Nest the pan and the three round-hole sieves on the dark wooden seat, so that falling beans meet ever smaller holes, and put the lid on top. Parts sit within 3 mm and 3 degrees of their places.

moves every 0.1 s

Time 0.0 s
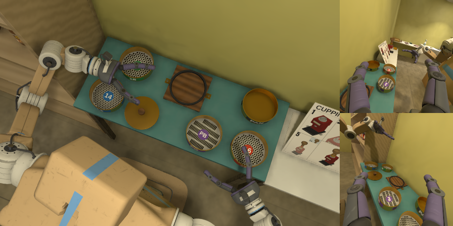C575 R544780284451507587583473549126t500426646i500574647e544785180 L477754343594507467470470409126t500575646i500426647e378778336

R499499499t500501500i500499500 L499499499
R501502503499501499500t500512500i500488500
R503507509498503497500
R508514518495506495500t500510499i500490499
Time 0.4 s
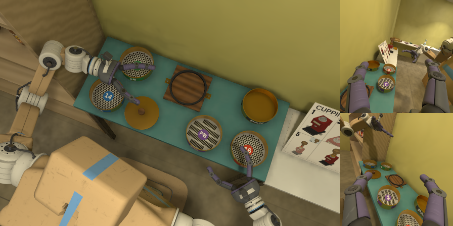C575 R545782286453510588583472548109t500437646i500562647e545786181 L477754343594507467470470409126t500575646i500426647e378778336

R512521527493508492500t500507499i500490499
R514526532491510491500t500506500i500489500
R516528535490511490500t500506500i500488500
R517529536490512490500t500506500i500488500
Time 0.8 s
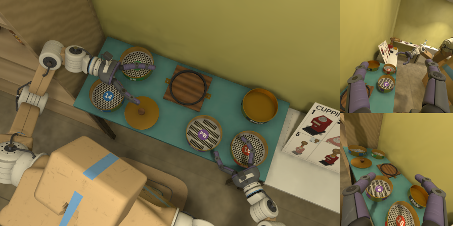C575 R552794300467526591585467540088t500445646i500550647e550789188 L477754343594507467470470409126t500575646i500426647e378778336

R517530537490512489500t500507500i500488500
R516529536490512489500t500508500i500488500
R516529536489512489500t500508500i500488500
R516529536489512490500t500508500i500488500
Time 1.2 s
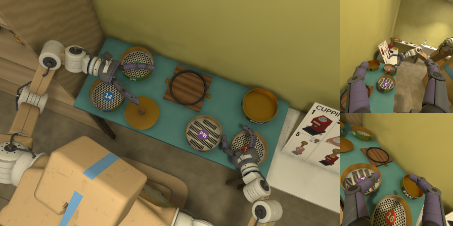C575 R560807316486542590586459532065t500454646i500536647e554793201 L477754343594507467470470409126t500575646i500426647e378778336

R516529536490512490500t500508500i500488500
R516529536490512489500t500508500i500488500
R516530537490512489500t500512500i500489500
R516530537490512489500t500512500i500495500
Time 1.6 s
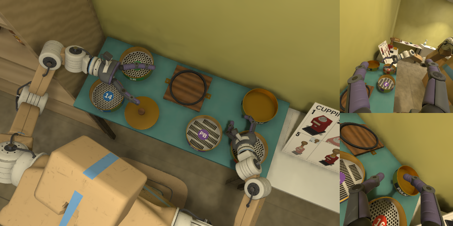C575 R568820331507554584584451525039t500466646i500522647e552799217 L477754343594507467470470409126t500575646i500426647e378778336

R515529536490511490500t500512500i500496500
R513526532491510491500t500512500
R511522527492509492500t500505499i500489497
R508516520494508493500t500504500i500499500
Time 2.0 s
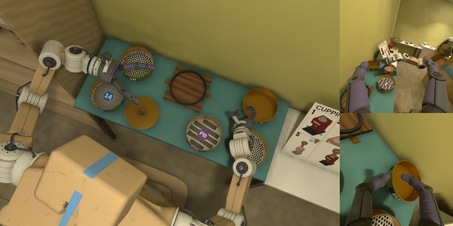C575 R574831344524562575580444521021t500478646i500516646e547801233 L477754343594507467470470409126t500575646i500426647e378778336

R505510514496506495500t500506498i500491497
R503505508t500502500i500504501
hold
Rt500498501
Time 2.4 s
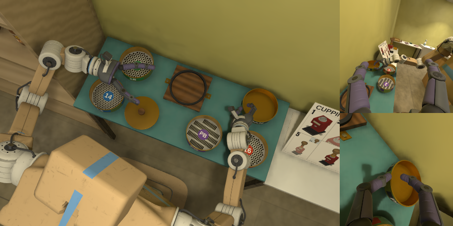C575 R575834347529563572579442519020t500481645i500518646e547801238 L477754343594507467470470409126t500575646i500426647e378779336

hold
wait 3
R499498498
R499497498
hold
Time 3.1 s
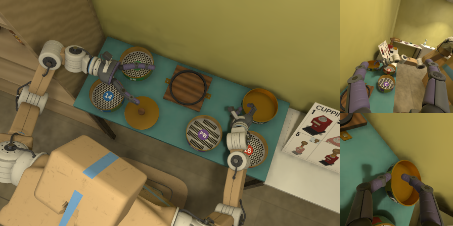C575 R575834347529563572579442519022t500480646i500519646e547801237 L477754343594507467470470409126t500575646i500426647e378779336

hold
R500500499
R501506499
R502513498
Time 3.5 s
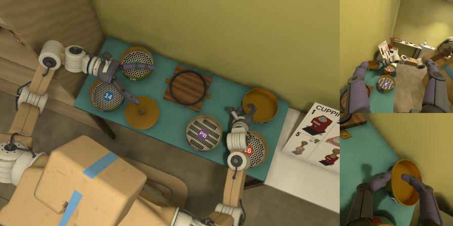C575 R575835347529563572579442519022t500480646i500519646e547801237 L477754343594507467470470409126t500575646i500426647e378778336

R502519498
R501521499
R499518499
R499513499
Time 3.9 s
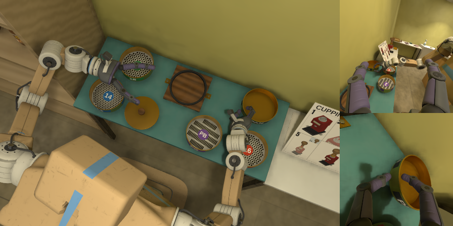C575 R576844346529563572579442519022t500480646i500519646e546801237 L477754343594507467470470409126t500575646i500426647e378779336

R499506499500501499500
R499501499
hold
hold
Rt500504500i500496500
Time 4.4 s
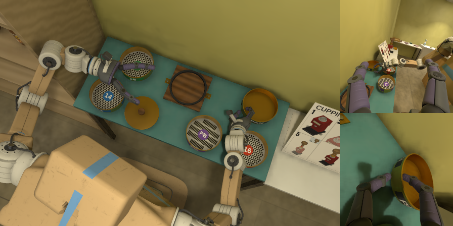C575 R576845346530563572579442518022t500480646i500519646e545801237 L477754343594507467470470409126t500575646i500426647e378778336

hold
Rt500504500i500496500
Rt500504500i500496500
Rt500504500i500496500
Rt500504500i500496500
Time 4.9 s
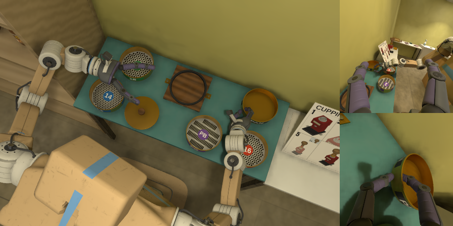C575 R576845346530563572579442518009t500487646i500513646e545801237 L477754343594507467470470409126t500575646i500426647e378778336

Rt500504500i500496500
Rt500499500i500496500
Ri500495500
Ri500495500
Ri500495500
Rt500508497i500489495
Rt500517493i500478487
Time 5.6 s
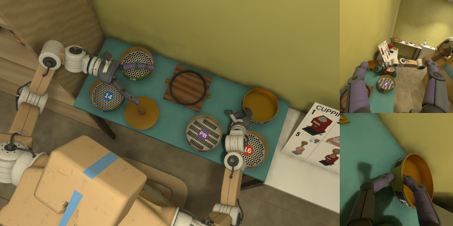C575 R576845346530563572579442518002t500487646i500506647e545801237 L477754343594507467470470409126t500575646i500426647e378778336

Rt500519490i500474483
R498494499t500514494i500480488
R495485500t500515493i500477486
R486477502501498500500t500517491i500474483
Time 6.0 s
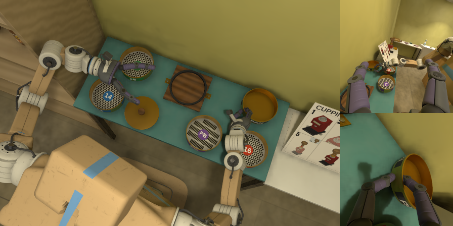C575 R575843346529563572579442519000t500490645i500505646e545802237 L477754343594507467470470409126t500575646i500426647e378779336

R472473504500494500500t500519490i500471481
R461475504500491499500i500471480
R454479505500488499500e496501502
R449485506501487500500e495501504
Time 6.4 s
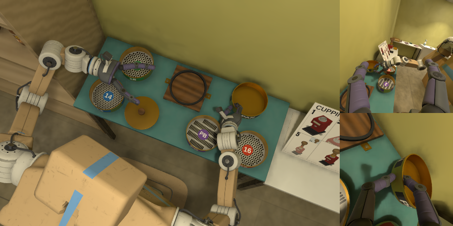C575 R560834348521563575577442528000t500490645i500505646e543802237 L477754343594507467470470409126t500575646i500426647e378779336

R448488507501486500500
R447492507500486500500
R448494507500486499500
R448496508501486500500
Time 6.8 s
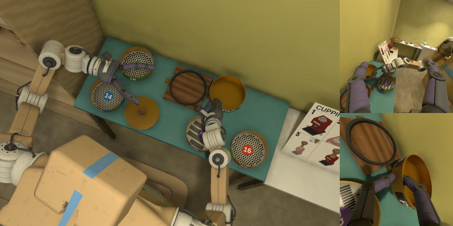C575 R539831352506563577570442542000t500490645i500505646e539803239 L477754343594507467470470409126t500575646i500426647e378778336

R448498508501486500500
R450500509500486500500
R453502509500487499500
R459504509501488500500
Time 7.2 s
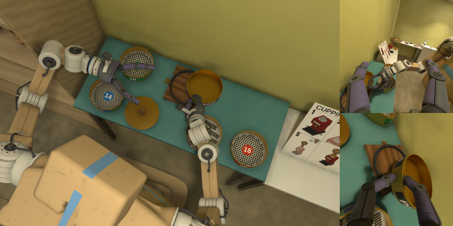C575 R518832356492563577561442554000t500490645i500505646e534804245 L477754343594507467470470409126t500575646i500426647e378778336

R467505508501490500500
R477505506501493500500
R487506504500495500500
R493504502
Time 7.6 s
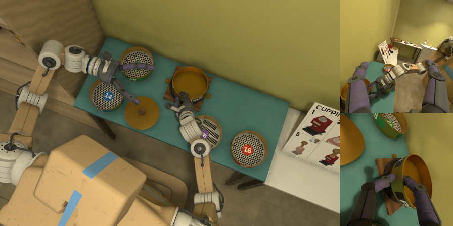C575 R507835359483563576555442561000t500490645i500505646e531803249 L477754343594507467470470409126t500575646i500426647e378778336

hold
hold
R501498499501500499500
hold
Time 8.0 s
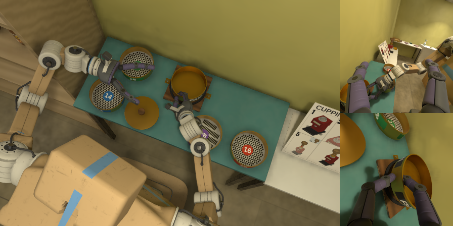C575 R506835359482563575554442561000t500490645i500505646e530803249 L477754343594507467470470409126t500575646i500426647e378778336

hold
hold
hold
R500503499503500499500
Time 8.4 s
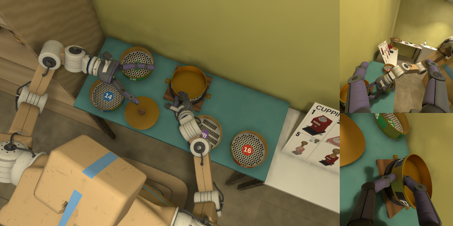C575 R506835360482563576554442561000t500490645i500505646e530803249 L477754343594507467470470409126t500575646i500426647e378778336

R499508499505500498500
R500510499
R500507499503500498500
R501505499
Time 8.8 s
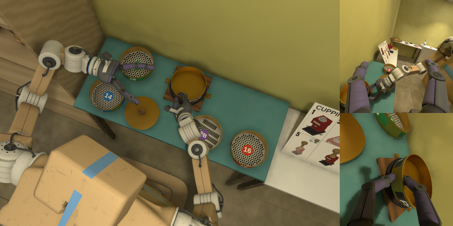C575 R506839360484560578553438558000t500490644i500505646e530803248 L477754343594507467470470409126t500575646i500426647e378778336

R500504498
R500503498
R500503499
R500500499
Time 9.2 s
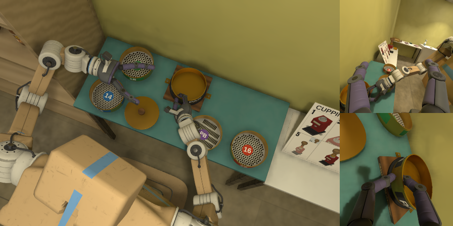C575 R506842360484560579552438558000t500490644i500505646e530804247 L477754343594507467470470409126t500575646i500426647e378778336

hold
hold
hold
hold
R500500499500500500500t500509496i500484492 L494506498503500502500t500488500i500512500e490497501
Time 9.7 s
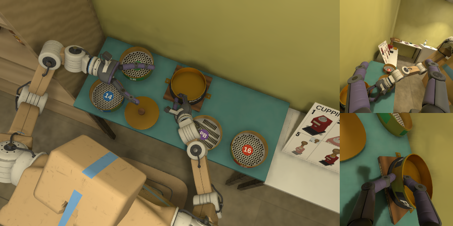C575 R506842360484560579552438558000t500490644i500505646e530804247 L477754343594507467470470409126t500575646i500426647e378778336

Rt500499500i500499500 L488514497507499504500e479495500
Rt500498500i500502500 L480525496511499506500t500489500i500511500e472497496
R500497498t500496500i500503499e504498502 L474533496514499508500t500493499i500510499
R502489496t500490500i500512499 L466537498516498509500t500494500i500511500
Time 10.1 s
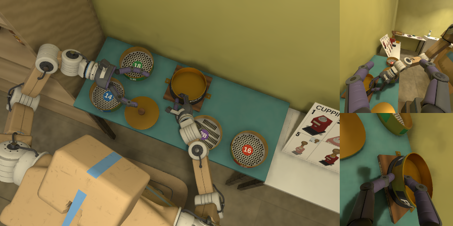C575 R508842360483560578553438558004t500487645i500507646e531804247 L473763342593518469473479406103t500560646i500440647e369778335

R494497500t500489501i500512500 L499490498497501498500t500495500i500511500 B500500500
Lt500494500i500512500
Rt500500501i500504501 Lt500493500i500512500
Lt500492500i500512500
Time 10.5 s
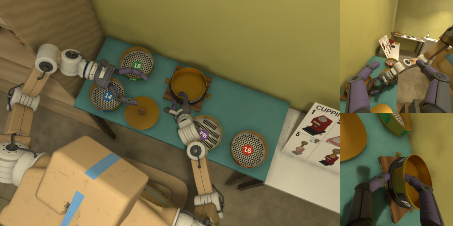C575 R506842359484560578552438558024t500478646i500519646e531803247 L473761341593515467471477407081t500553646i500455647e371778335

Lt500492500i500512500
Lt500492500i500512500
Lt500492500i500512500
Lt500492500i500512500
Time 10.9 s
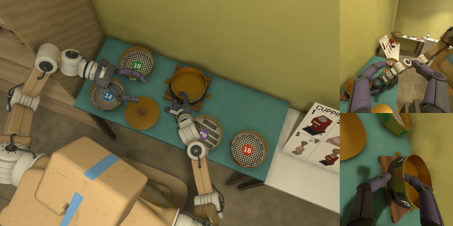C575 R506842360484560579553438558022t500480646i500519647e531803248 L473760341593515467471477407057t500543646i500469647e371777335

Lt500489500i500512500
Lt500488500i500505500
Lt500488500i500505500
Lt500488500
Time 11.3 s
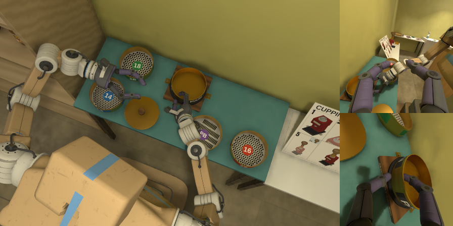C575 R507842360484560579553438558022t500480646i500519647e531803248 L473761342593515467471477407034t500529646i500478647e371777336

Lt500496499i500509498
Lt500499500i500501500
R500497499 L499500499501499500500t500496499i500504499
R502489496 L502506497503499501500t500496500i500497500
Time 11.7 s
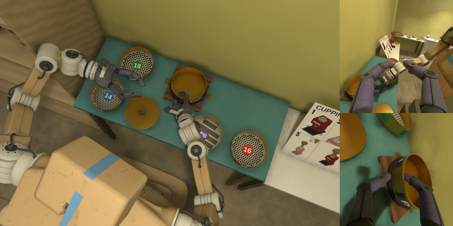C575 R507842360484560578553438558023t500480646i500519647e531803248 L473761342593515468472477407023t500523646i500483646e371777335

R507480491 L505515492506500503500t500497499i500504499
R516473479500501500500 L508526486511500505500t500499501i500497501
R526473469499502500500 L508536483514499507500
R533476462499502500500 L503544483516498509500
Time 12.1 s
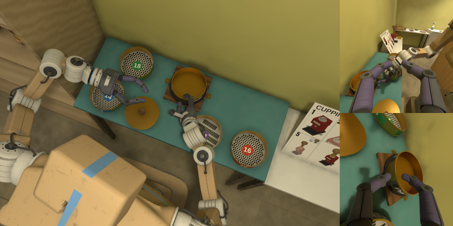C575 R513833352485560578553438558022t500480646i500519647e535804241 L475771338592525471474488404021t500520646i500482646e371780334

R536481459498502500500 L495547486516498509500
R537485457498502500500 L486548490516499509500
R537489458498502500500 L479546494516499509500
R538492457498502500500 L473544497516499509500
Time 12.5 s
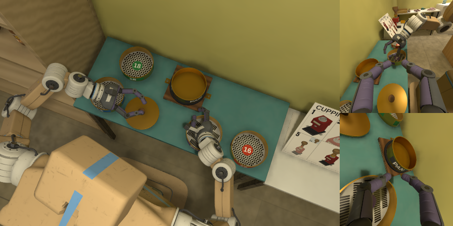C575 R527826336488562578555439557022t500480646i500519647e545803227 L471791334589542481476507403022t500520647i500481647e365784328

R538493456498503500500 L468542500516498509500
R537495456498503500500 L465539503516498509500
R538497455498502500500 L463537505517498510500
R538500456498502500500 L462533507516499509500
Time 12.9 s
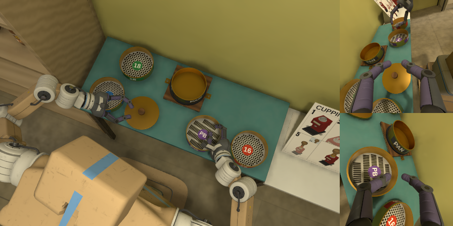C575 R543824318491564576557440557022t500480646i500519647e555796211 L457809336583556494476526406022t500520647i500481647e352785319

R538502456498503500500 L459532510516499509500
R536505457498503499500 L458529511516499509500
R535508459 L457527513517498510500
R531512464499502499500e493486469 L457525514516498509500
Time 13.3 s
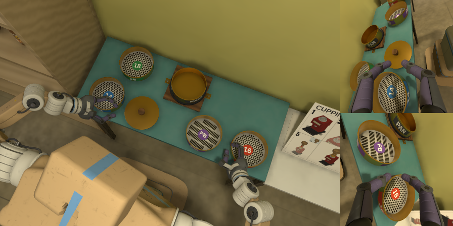C575 R558827300494566575558441556022t500480646i500519647e559785193 L440822341575566509473544414022t500520647i500481647e339781310

R524514472499502500500e490494480 L459523514515498508500
R515515482499502500500e491499489 L464520513514498508500
R507512491 L472517511512499506500
R502507497499501499500 L482513509508499504500
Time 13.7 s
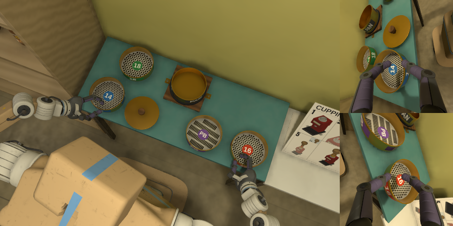C575 R566833292495566575560442556022t500480646i500519647e555784187 L425831347568570524469556423022t500520647i500481647e331776302

R500502499 L490509506505499503500
L496504502
hold
L500499499
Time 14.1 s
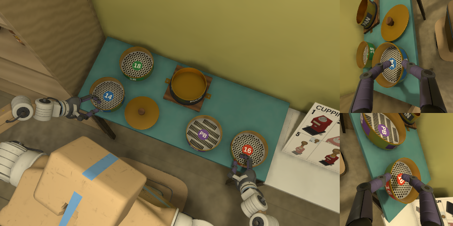C575 R566834292496567574560442556022t500480646i500519647e555784187 L422834348566571527468558426022t500520647i500481647e330776300

hold
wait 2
L499498498
L499497498
hold
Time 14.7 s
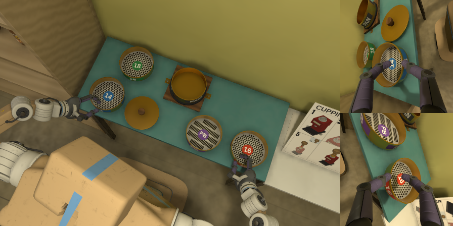C575 R566834292496567574560442556022t500480646i500519647e555784187 L422833348566570527468559425022t500520647i500481647e330776300

hold
L500500499
L500506499501500500500
L501514499
L501520498
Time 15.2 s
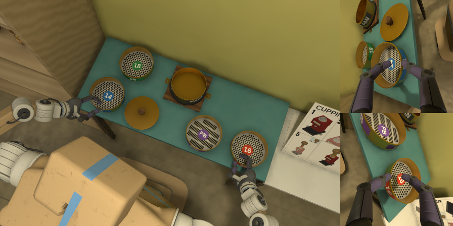C575 R566834292496567574560442556022t500480646i500519647e555784187 L423836348566570528468559426022t500520647i500481647e331778299

L500522499500499501500
L499520498
L499514499
L499507499
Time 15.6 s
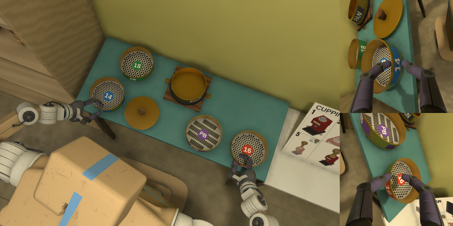C575 R566834292496567574560442556022t500480646i500519647e555784187 L423844348565571528468559426022t500520647i500481647e333782296

hold
hold
hold
Lt500494500i500506500
hold
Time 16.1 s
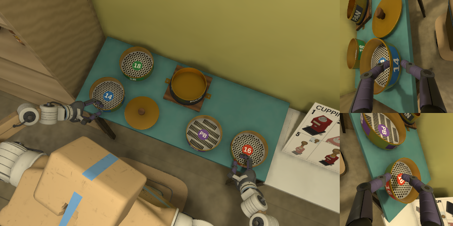C575 R566834292496567574560442556022t500480646i500519647e555784187 L423845348565571528468559426017t500517647i500483647e333783296

Lt500494500i500506500
Lt500494500i500506500
L500499499t500494500i500506500
Lt500499499i500506499
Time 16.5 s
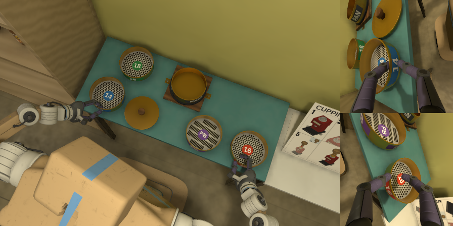C575 R566834292496567574560442556022t500480646i500519647e555784187 L423845348565571528468559426004t500510647i500490647e333783296

Li500506499
Lt500493497i500508496
Lt500484493i500519490
Lt500481492i500523487
L500493499t500489496i500515493
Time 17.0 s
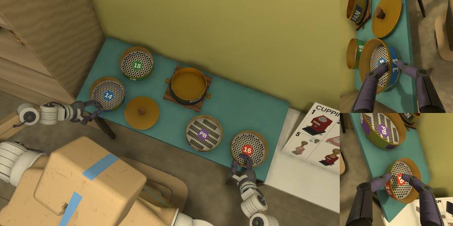C575 R566834292496567574560442556022t500480646i500519647e555784187 L423845348565571528468558425000t500507645i500492646e334783296

L501484500t500488495i500519490
L508472500t500486494i500522488
L517463500501499499500t500484492i500526485
L529459501501497499500t500482490i500529482
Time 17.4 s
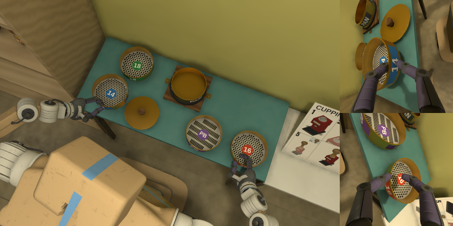C575 R566834292496567574560442556022t500480646i500519647e555784187 L427834348564571529469559425000t500507646i500491647e333781300

L540464501500496500500t500480489i500532480
L548471502500497500500t500480488i500533478
L551479503501497500500t500480489
L553484502501497499500
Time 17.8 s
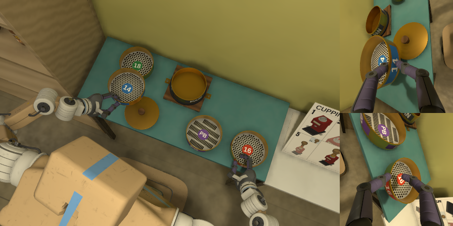C575 R566834292496567574560442556022t500480646i500519647e555784187 L447823350563571532473559424000t500506645i500492647e349788312

L554489502500496499500
L555492502500496500500
L555495502501496500500
L554497502501497500500
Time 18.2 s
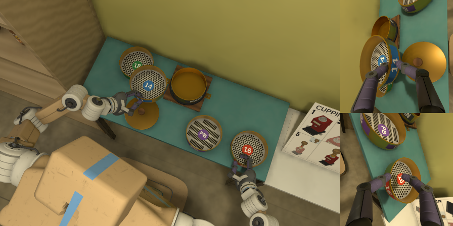C575 R566834292496567574560442556022t500480646i500519647e555784187 L470821351561571536477559422000t500506645i500492647e373793320

L553499502500497500500
L554500503500496499500
L554502503501496499500
L551503504501496499500
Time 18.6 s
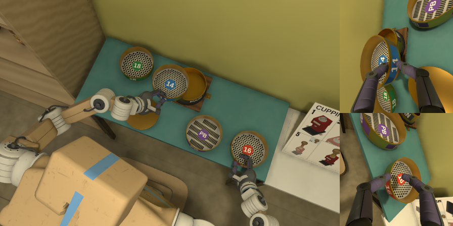C575 R566834292496567574560442556022t500480646i500519647e555784187 L494823353559571538481558421000t500506645i500492647e394793321

L548504504501496499500
L541504504501497499500
L534503504501498499500
L525502504501498499500e523486504
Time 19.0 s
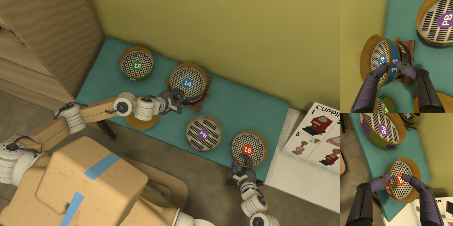C575 R566834292496567574560442556022t500480646i500519647e555784187 L511825354557572540484558420000t500506645i500492647e410788323

L516501504
L508500504
L502499502
hold
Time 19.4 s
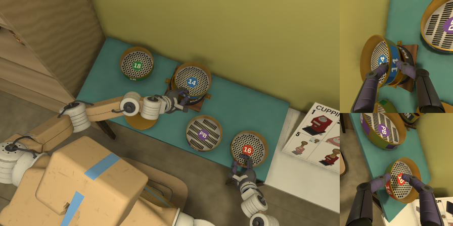C575 R566834292496567574560442556022t500480646i500519647e555784187 L515825356557571541485558420000t500506645i500492647e415785323

L498498500501500499500
hold
hold
L497499499501500499500
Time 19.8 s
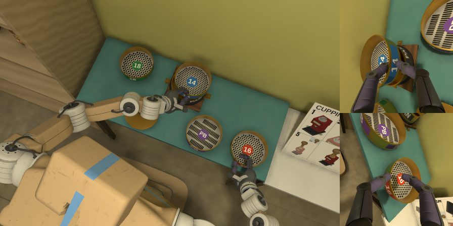C575 R566834292496567574560442556022t500480646i500519647e555784187 L514825356557571541485559420000t500506645i500492647e414785323

L495500499501500498500
L492502500501500498500
L491503500501500498500
L492505500501500498500
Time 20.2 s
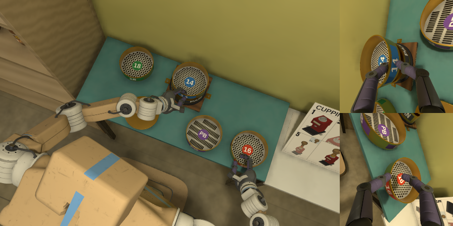C575 R566834292496567574560442556022t500480646i500519647e555784187 L512827356559569542486560421000t500506645i500492647e411786324

L495504499501500498500
L496505500
L497505500501500499500
L498505500
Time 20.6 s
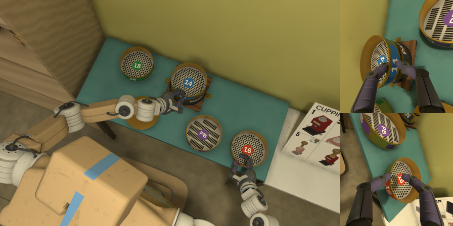C575 R566834292496567574560442556022t500480646i500519647e555784187 L511830356560568542487560421000t500506645i500492647e409787324

L499504499t500481490i500533478
L499503499
L498502499
hold
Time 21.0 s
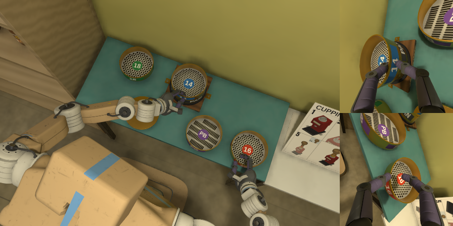C575 R566834292496567574560442556022t500480646i500519647e555784187 L511832356560568542487560421000t500506645i500492647e409788323

hold
hold
R498506499 L499500500t500491496i500518491
R498513499 Lt500501500i500501500
R498518499501500500500 Lt500502500i500498500
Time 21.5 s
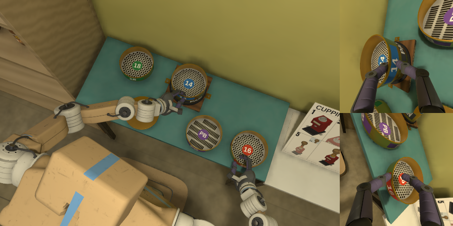C575 R566837292496567574560442556022t500480646i500519647e553786187 L511832356560568542487560421000t500506645i500491647e409788323

R499520499 L499498500t500504500i500497500
R499519499 L498490501t500511500i500491499
R499512499 L495481502500499500500t500514501i500489499
R498506499 L487472506499498499500t500510501i500493500
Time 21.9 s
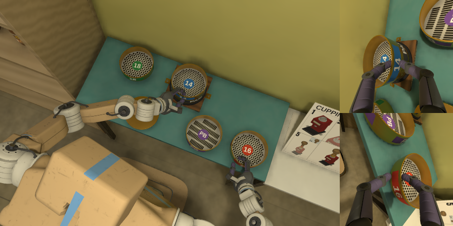C575 R566844292496566575560442555022t500480646i500519647e550789188 L511829357560568543488560421017t500517645i500483647e408787324

L477469511499496499500t500503501i500497500
L466475517500495498500e477503505
L458485522500494498500e470504505
L454496525499494498500e466505503
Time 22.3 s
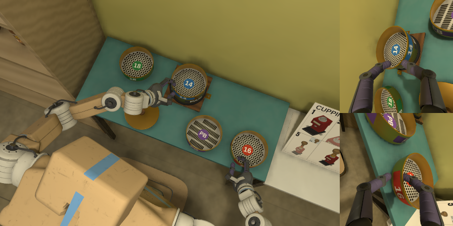C575 R565845292496566575560442555022t500480646i500519647e550789188 L498819363559567546494560420023t500520646i500480647e399789325

L454504525499493498500e465505501
L455509524499493498500e463503500
L456513523500493498500
L456517522499494498500
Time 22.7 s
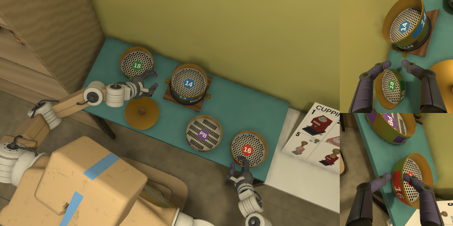C575 R566845292496567575560442555022t500480646i500519647e550789188 L480823373556566551503559419023t500520646i500480647e384791325

L459518522500494498500
L466517518500494498500
L473517514500495498500
L482514509500497498500
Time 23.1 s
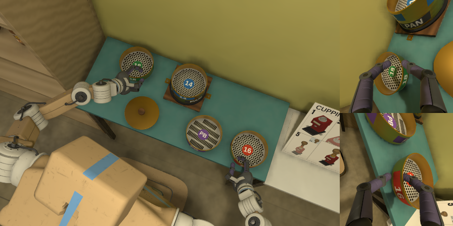C575 R565845292496567575560442555022t500480646i500519647e550789188 L466830381553565554511558419023t500520646i500480647e373791323

L489511505500498499500
hold
L498501499
L499499499
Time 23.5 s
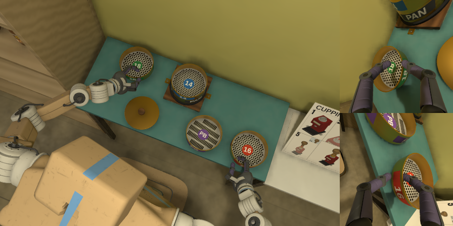C575 R565845292496567575560442555022t500480646i500519647e550789188 L464834383553564555513558420023t500520646i500480647e371792322

hold
Rt500505500i500495500
hold
Rt500505500i500495500
Rt500505500i500495500
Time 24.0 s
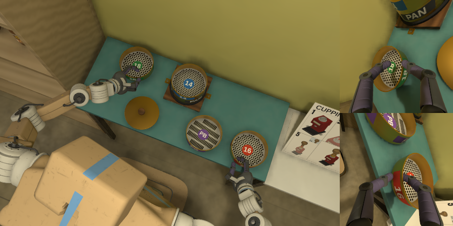C575 R565845292496567575560442555013t500485646i500515647e550789188 L463834383553564555513558420023t500520646i500480647e371792322

Rt500505500i500495500
Rt500505500i500495500
Rt500505500i500494500
Rt500501500i500494500
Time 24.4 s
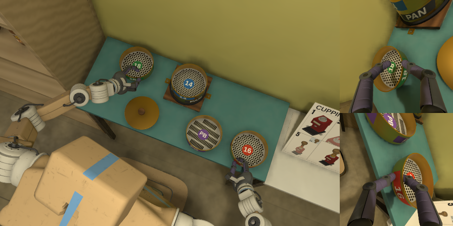C575 R565845292496567575560442555002t500490646i500509648e550789188 L464834383553564555513558420023t500520646i500480647e371792322

Rt500501499i500498499
Rt500509496i500486493
Rt500518491i500475485
Rt500520490i500473484
R499497500t500518490i500473484
R499489500t500519489i500470481
R497478502t500519489i500469480
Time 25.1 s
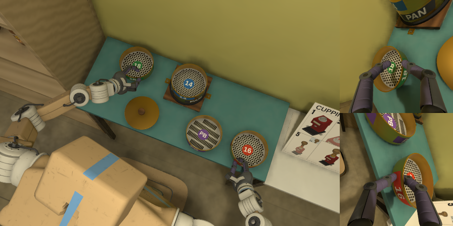C575 R565844292496567574560442555000t500493645i500508646e550788188 L464834383553564555513558420023t500520646i500480647e371792322

R492465507500499500500
R486457514500497500500
R480456522501496499500
R473461528501496499500
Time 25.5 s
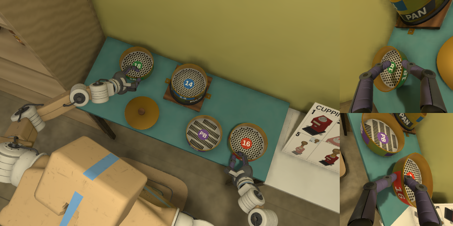C575 R561829297493567574558442557000t500493645i500508646e558785191 L464834383553564555513558420023t500520646i500480647e371792322

R469467533501496500500
R466472535501495500500
R465477536501495500500
R464481538500495500500
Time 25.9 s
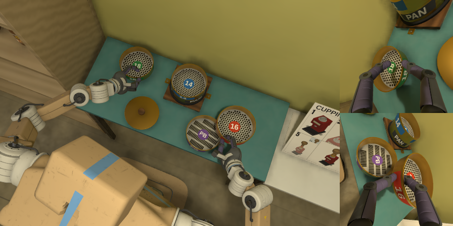C575 R547818312489567574555442560000t500493645i500508646e566787209 L464834383553564555513558420023t500520646i500480647e371792322

R463484540500495500500
R462486541501495500500
R463489540501495500500
R463491539500495500500e489500555
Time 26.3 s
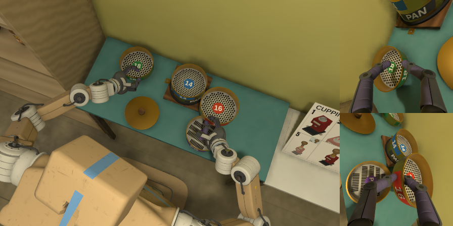C575 R532813329484567573551442564000t500493645i500508646e564790234 L464834383553564555513558420023t500520646i500480647e371792322

R463493539500496499500e485499551
R464495540501496499500e479501546
R465498539501496500500
R469500535501496500500
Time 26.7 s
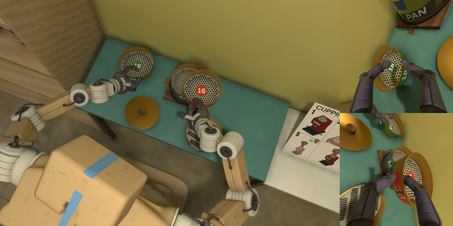C575 R518812346480567571547442567000t500493645i500508646e556790253 L463834383553565555513558420023t500520646i500480647e371792322

R475502530501497500500
R480503524501497500500
R488504516
R494504510
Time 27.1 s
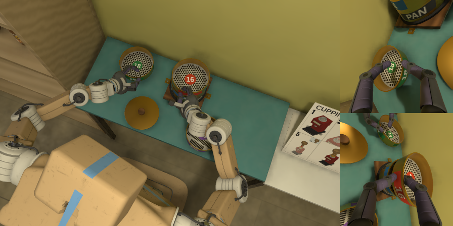C575 R509814357477567570544442569000t500493645i500508646e549789262 L463834383553564555513558420023t500520646i500480647e371792322

R498503504501500500500
Ri500468479
hold
hold
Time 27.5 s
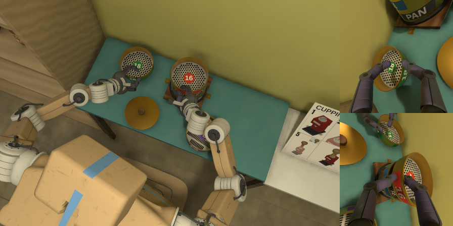C575 R508816358477567570544442569000t500493645i500508646e548790262 L463834383553564555513558420023t500520646i500480647e371792322

hold
hold
R500497498
hold
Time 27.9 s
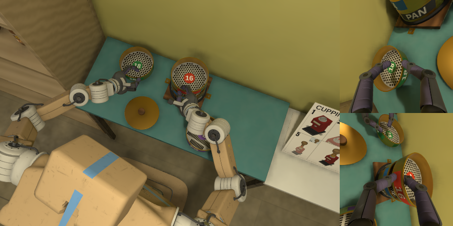C575 R508815358477567571544442569000t500493645i500508646e548790262 L463834383553564555513558420023t500520646i500480647e371792322

hold
hold
R501502498502500499500
R502507498503500499500
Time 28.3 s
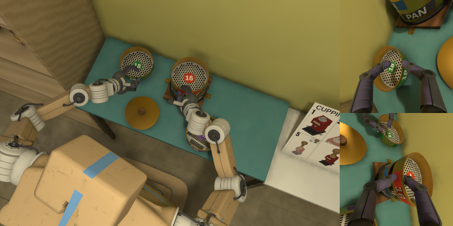C575 R508816358477567571544442569000t500493645i500508646e548790261 L463834383553564555513558420023t500520646i500480647e371792322

R502509497
R501508498502500500500
R500507498
R500505499
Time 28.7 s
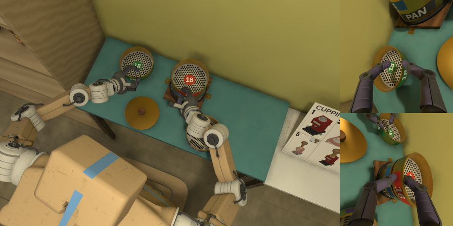C575 R509820357477565572544441568000t500493645i500508646e549792258 L463834383553564555513558420023t500520646i500480647e371792322

R500503499
R500502498
R500500498
hold
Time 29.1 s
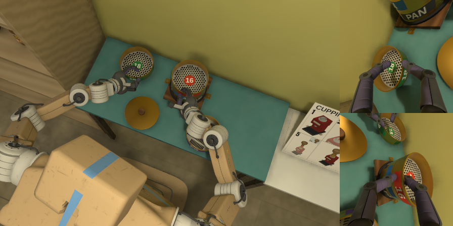C575 R509822357477565572544440567000t500493645i500508646e549793257 L463834383553564555513558420023t500520646i500480647e371792322

hold
R500500499500500500500t500509496i500482491 L501506498
Rt500499500i500499500 L501513498
Rt500498500i500502500 L501519498e504502498
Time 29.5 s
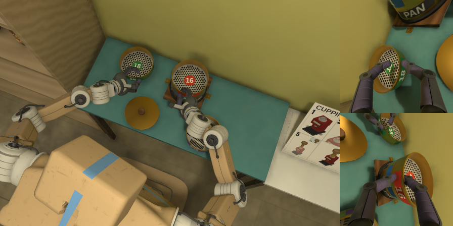C575 R509822357477565572544441567000t500492645i500509647e549793257 L464837382553564555513558420023t500520646i500480647e372792321

R500498499t500496500i500504500 L500520499e504502498
R501490498t500489500i500510499 L500517499e504503498
R505481495t500476501i500523499 L500513498e504503498
R516476488500501500500t500481501i500518500 L500506498
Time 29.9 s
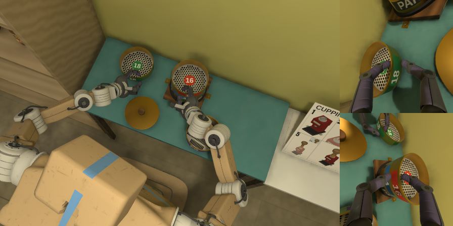C575 R510817356477565572544440567032t500475646i500524647e549792258 L464845382553564555513558420023t500520646i500480647e373794320

R527475480500503501500i500511500
R536480474501505501500t500498500
R541487471501506501500
R543494469500506502500 L499499499
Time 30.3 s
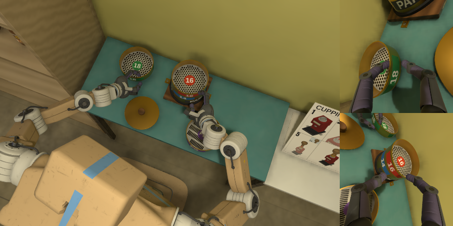C575 R525811346482564575549440563044t500469646i500530647e558790250 L464845382553564555513558420023t500520646i500480647e373794320

R543498469500506502500
R543501470500506501500
R541503471500506501500
R536503474501505501500
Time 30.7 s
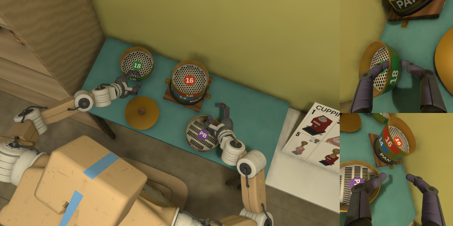C575 R543812334487563576556441559044t500469646i500530647e566788234 L464845382553564555513558420023t500520646i500480647e373794320

R528503479501504501500
R521502485500503501500
R513501490
R506500495500501500500
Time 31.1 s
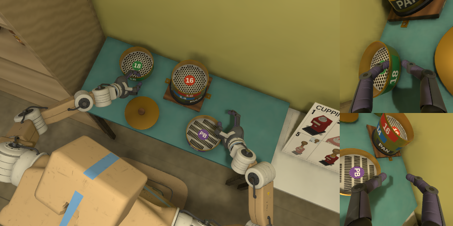C575 R551813329488563577559442557044t500469646i500530647e569786224 L464845382553564555513558420023t500520646i500480647e373794320

hold
hold
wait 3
R498499500
hold
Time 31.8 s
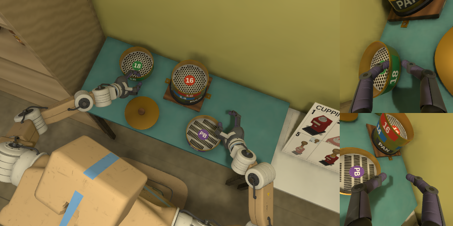C575 R551813329489563577559442556044t500469646i500530647e569786224 L464845382553564555513558420023t500520646i500480647e373794320

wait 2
Lt500495500i500505500
hold
Lt500495500i500505500
Lt500495500i500505500
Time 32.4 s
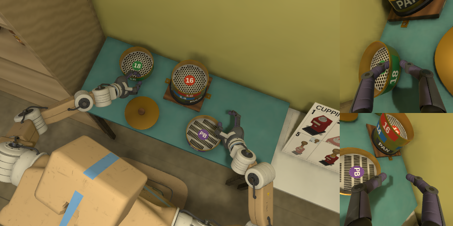C575 R551813329489563577559442556044t500469646i500530647e569786224 L464845382553564555513558420014t500515646i500485647e373794320

Lt500495500i500505500
Lt500495500i500505500
Lt500495500i500505500
Lt500497500i500505500
Lt500498499i500502499
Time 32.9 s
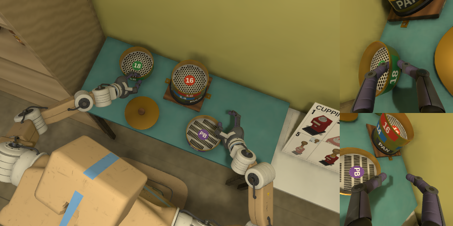C575 R551813329489563577559442556044t500469646i500530647e569786224 L464845382553565555513558420001t500509646i500491647e373794320

Lt500491495i500514493
Lt500482490i500525485
Lt500478487i500532480
L500493499t500481490i500528484
L500484499t500480489i500530481
L501471499
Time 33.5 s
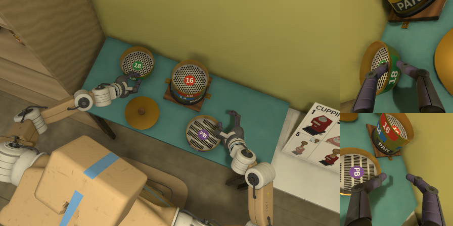C575 R551813329489563577559442556044t500469646i500530647e569786224 L464843382553565555513558419000t500507645i500492646e373793320

L501457498501501500500i500531480
L504449496501503500500e499489513
L508445494501504500500e505487516
L514447491500504500500e516489517
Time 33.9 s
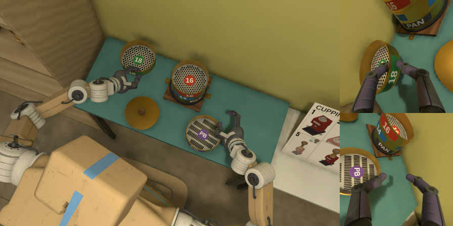C575 R551813329489563577559442556044t500469646i500530647e569786224 L466824381555564553510558419000t500506645i500492646e372790324

L520449488500504500500e527490517
L526455484500505500500
L533461480500505500500
L539469477500505500500
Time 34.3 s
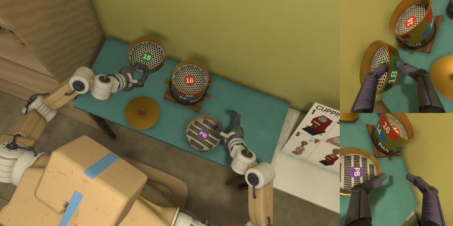C575 R551813329489563577559442556044t500469646i500530647e569786224 L476807374559564550506558419000t500506645i500492646e385786330

L543477476500504500500
L546485474501504501500
L548493473501504500500
L545499474501505500500e529491499
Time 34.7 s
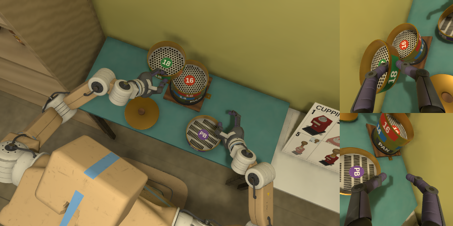C575 R551813329489563577559442556044t500469646i500530647e569786224 L496801365561565546501558418000t500506645i500492646e403783330

L542503477500504500500e524489501
L537505481500504499500
L529507485501503499500
L521506489501503499500
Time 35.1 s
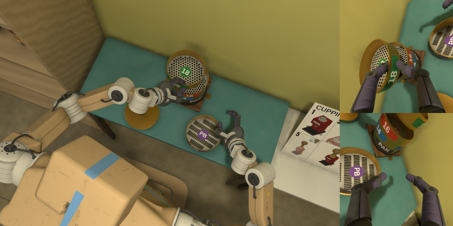C575 R551813329489563577559442556044t500469646i500530647e569786224 L512804357563565543496558418000t500506645i500492646e412780330

L515504494
L508501498
hold
hold
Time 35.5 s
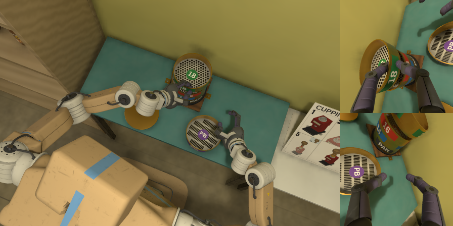C575 R551813329489563577559442556044t500469646i500530647e569786224 L517805355564565542495558418000t500506645i500492646e415778329

hold
hold
Lt500482490i500532480
hold
L498498499
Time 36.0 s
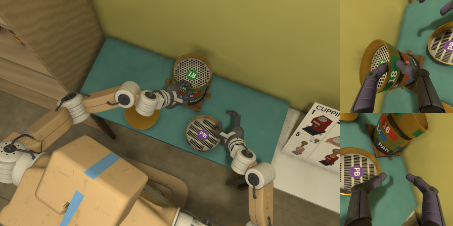C575 R551813329489563577559442556044t500469646i500530647e569786224 L516805355564565542495558418000t500506645i500492646e415778329

hold
L498498499501500500500
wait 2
L496501500502500499500
L495504500503500498500
L494506499
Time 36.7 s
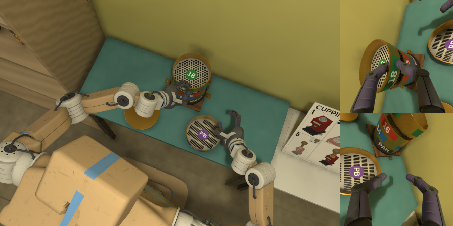C575 R551813329489563577559442556044t500469646i500530647e569786224 L516807356564563543496559420000t500507645i500492646e413779330

L495505499502500499500
L497505499
L498505499
L498505499
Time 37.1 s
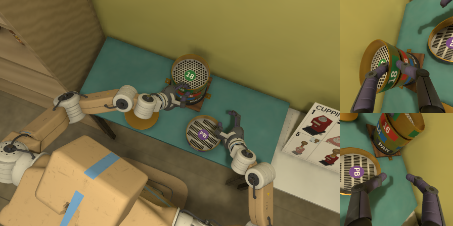C575 R551813329489563577559442556044t500469646i500530647e569786224 L515810355565562544496560420000t500506645i500492646e411780330

L498503499
L498502499
L498502499
hold
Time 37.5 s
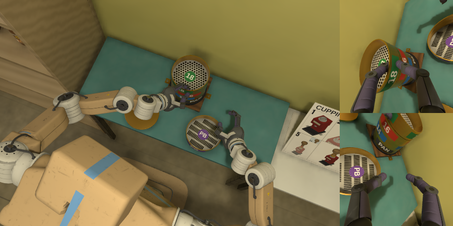C575 R551813329489563577559442556044t500469646i500530647e569786224 L515812355565562544496560420000t500506645i500492646e410780330

hold
L499499500t500486493i500525485
L499500500t500495498i500509496
L499499500500500500500t500501500i500499500
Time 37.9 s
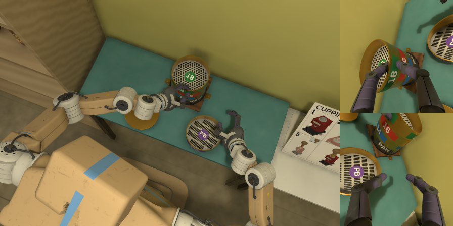C575 R551813329489563577559442556044t500469646i500530647e569786224 L515812355565562544496560420000t500507645i500491646e410780330

R497499500 L498497500t500503500i500497500
R490501501499500502500 L498489500t500505500i500496500
R480504503498499504500 L496479500t500518500i500484499e503496503
R466508505497498507500 L486470501500499499500t500529500i500472500e499499502
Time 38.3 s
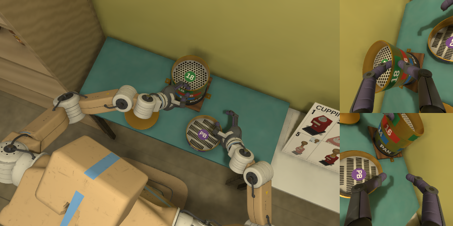C575 R547814329487564576560444557044t500469646i500530647e568787226 L514808356565562544496560420013t500515645i500485646e411779331

R456512507496497510500 L472468504500497500500t500529501i500472500e493505499
R449513508495497511500 L457479508500496500500e483513495
R447514508495497511500 L449493510499495500500e474517494
R446515508495497512500 L444505511499495500500e467519493
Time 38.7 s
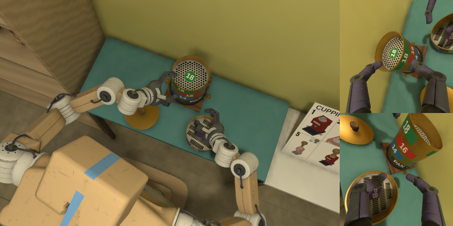C575 R528820333474566571565457563044t500470646i500530647e561793234 L499800358563562547500560420068t500543646i500459646e403784329

R448514509495497512500 L445509510500495500500e463515493
R447516509495497512500 L443512510500495501500e459513494
R448515508495497511500 L445512509499495500500e456508494
R447515508495497512500 L444513509499494500500e451506492
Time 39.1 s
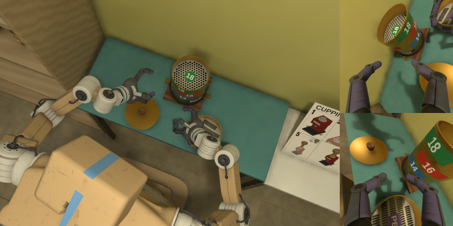C575 R506827336460565565568473568044t500470646i500530647e550798241 L477804363560562550506559420069t500543646i500458646e386790326

R448514508495497512500 L445514510499494500500
R449515508495497511500 L446513510500495500500
R451514508495497511500 L447514509500496500500
R456512507496498510500 L446514509500495500500
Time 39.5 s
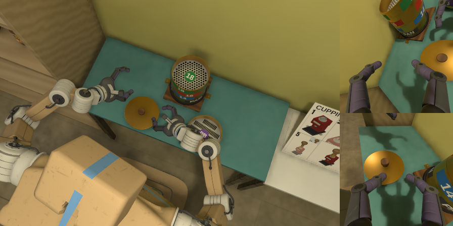C575 R485834340447562558568490573044t500470646i500530647e538802248 L455811367557562554512559420069t500543646i500457646e364791320

R463510505497498508500 L448513509500495500500
R474508503498499506500 L454511508500496500500
R483504502499499504500 L463509506500497500500
R493501500 L474506504500497500500
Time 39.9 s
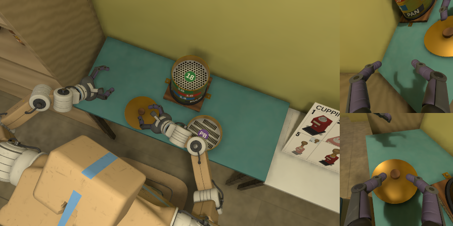C575 R472838342440559554567499574044t500470646i500530647e530802251 L435816371554563557516558420069t500543646i500457646e346787311

R499499499500500501500 L483504502
L492501500
hold
R500499499 L500498499
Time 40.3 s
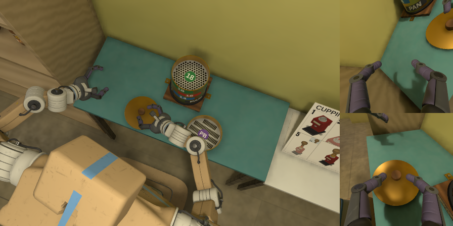C575 R472838342440559554567500574044t500470646i500530647e530802251 L430817372553563558518558421069t500543646i500457646e342785308

hold
L500499499
hold
R502499498
hold
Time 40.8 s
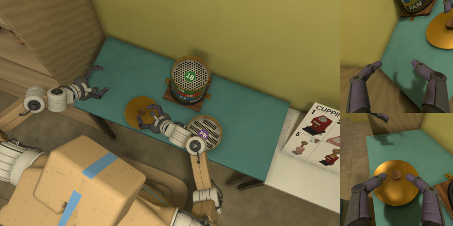C575 R472838342440559554567500574044t500470646i500530647e530802251 L430817372553563558518558421069t500543646i500457646e342785308

hold
R501498499
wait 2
R498504501
R496509503
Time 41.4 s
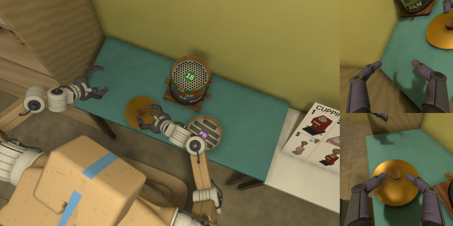C575 R472838343440559554567500574044t500470646i500530647e530802251 L430817372553563558518558421069t500543646i500457646e342785308

R494512505
R494513505
R496511503
R497508501500500500500
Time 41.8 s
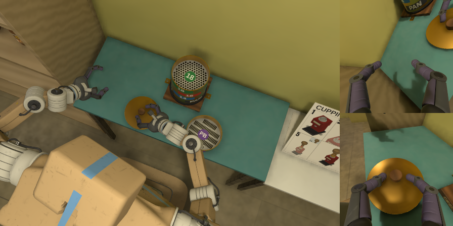C575 R469844345440559554567500574044t500470646i500530647e528802253 L430817372553563558518558421069t500543646i500457646e342785308

R499503500
hold
R501499499
hold
Rt500505500i500495500
hold
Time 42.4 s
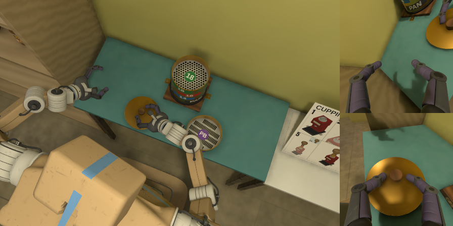C575 R469845345440559554567500574042t500471646i500529647e527802254 L430817372553563558518558421069t500543646i500457646e342785308

Rt500505500i500495500
Rt500505500i500495500
Rt500505500i500495500
Rt500505500i500495500
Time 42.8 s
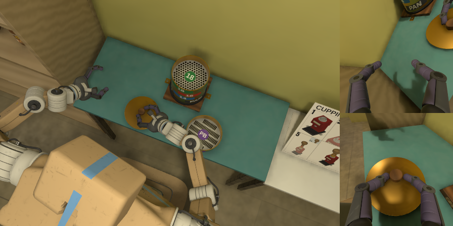C575 R469845345440559554567500574029t500477646i500523647e527802254 L430817372553563558518558421069t500543646i500457646e342785308

Rt500499500i500495500
Rt500504499i500494498
Rt500513495i500481493
Rt500522491i500471486
R500497499t500523489i500469484
R500488499t500523490i500468484
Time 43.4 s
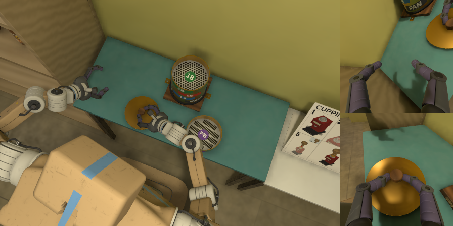C575 R469845345440559554567500574023t500480645i500520646e527802254 L430817372553563558518558421069t500543646i500457646e342785308

R501477499500501500500e505498502
R503463499501505501500e505500498
R505453499503509503500
R507447498505512505500
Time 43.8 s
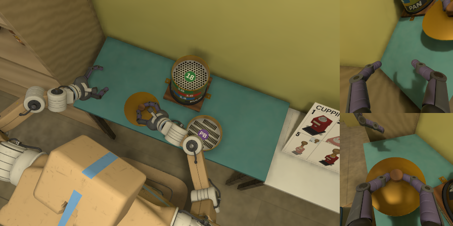C575 R470830345443556560573500568023t500480645i500520646e528802252 L430817372553563558518558421069t500543646i500457646e342785308

R510445499506513505500
R514446501507514505500
R517448503507515505500
R522450506505515504500
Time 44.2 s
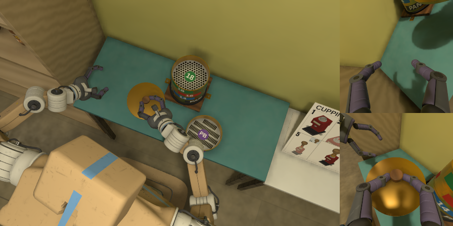C575 R476808346454547575585500552023t500480645i500520646e527804247 L430817372553563558518558421069t500543646i500457646e342785308

R527452508503515502500
R533456512501515500500
R537462514498515499500
R542470518496515499500
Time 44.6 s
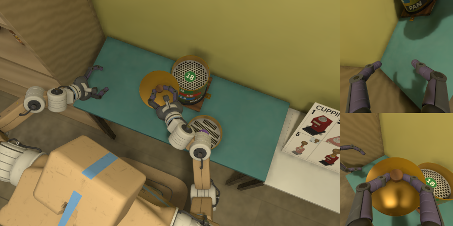C575 R491791352471547583594500533023t500480645i500520646e527801255 L430817372553563558518558421069t500543646i500457646e342785308

R544479520494515498500e502475542
R545489521492514498500e498477536
R541499520492513498500e493485524
R531510516493511499500e501495507
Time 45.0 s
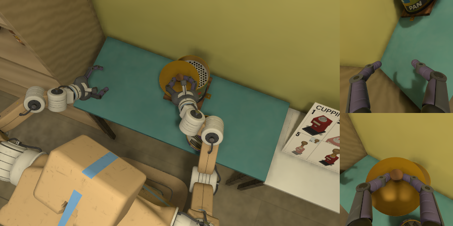C575 R508789361488555582599500514023t500480645i500520646e526793268 L430818372553563558518558421069t500543646i500457646e342785308

R522515511495509499500
R514515506497507499500
R507512502499505499500
R503507500
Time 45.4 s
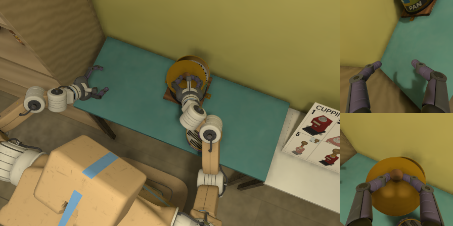C575 R513796364496559581600500505023t500480645i500520646e532793267 L430817372553563558518558421069t500543646i500457646e342785308

hold
hold
hold
R503499503
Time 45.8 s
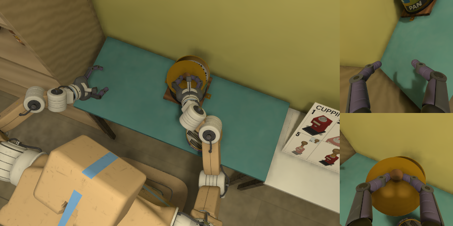C575 R514796365496559581600500505023t500480645i500520646e534793266 L430817372553563558518558421069t500543646i500457646e342785308

R506499508500500501500
R508501512
R509503514500500501500
R509504512
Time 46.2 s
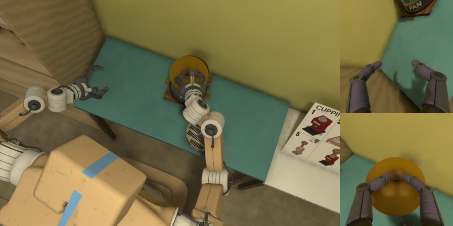C575 R517797370495559580600501505023t500480645i500520646e537791268 L430817372553563558518558421069t500543646i500457646e342785308

R507504508
R504504504
R502504502
R501505499
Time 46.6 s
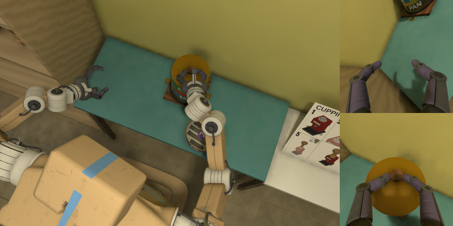C575 R518800373495559580600501505023t500480645i500520646e539790268 L430817372553563558518558421069t500543646i500457646e342785308

R501505498
R501504498
R501502498
R500500498500500501500
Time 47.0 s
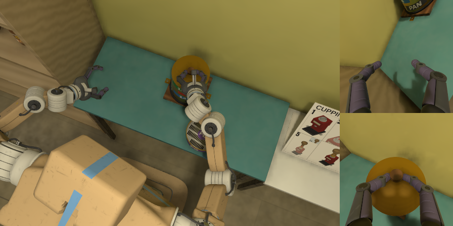C575 R518802373495559581600501505023t500480645i500520646e540790267 L430817372553563558518558421069t500543646i500457646e342785308

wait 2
R500500499t500517493i500475489
Rt500506498i500491497
Rt500499500i500501500
R501498498t500497500i500503500
R501493491t500495500i500504500
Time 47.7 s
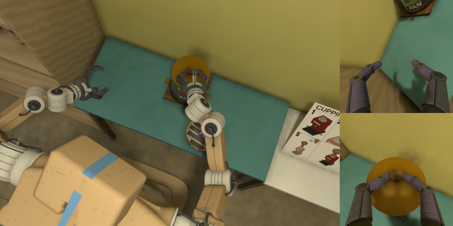C575 R518802372495559580600501505027t500478645i500522646e539790267 L430817372553563558518558421069t500543646i500457646e342785308

R501488481t500482500i500517500
R503487466503500500500t500479500i500521500e498513482
R504488454505500499500t500485500i500516500e500518470
R504491451506499499500e501519465
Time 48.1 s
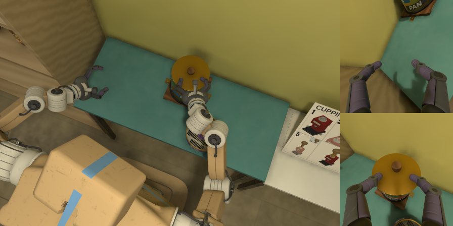C575 R519798360495556583600501505065t500458645i500540646e538796260 L430817372553563558518558421069t500543646i500457646e342785308

R504495458506499500500e501516467
R503498469504500500500e503511473
R502498479503500500500e503506481
R501498489
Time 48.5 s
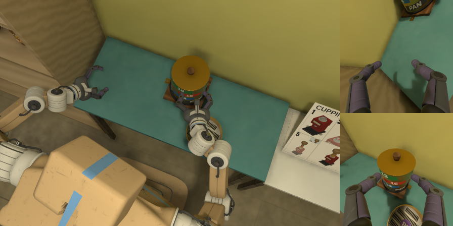C575 R520796347495550586600500506068t500457645i500542646e539801248 L430817372553563558518558421069t500543646i500457646e342785308

hold
hold
hold
hold
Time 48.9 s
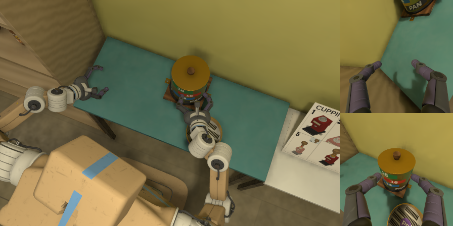C575 R520796346494550586600500506068t500457645i500542646e539801247 L430817372553563558518558421069t500543646i500457646e342785308

hold
hold
hold
hold
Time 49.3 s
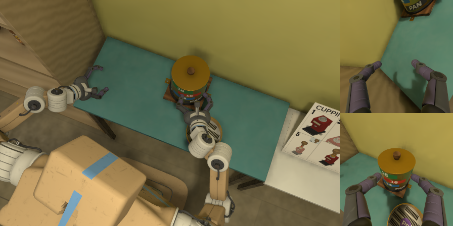C575 R520796346494550586600500506068t500457645i500542646e539801247 L430817372553563558518558421069t500543646i500457646e342785308

done
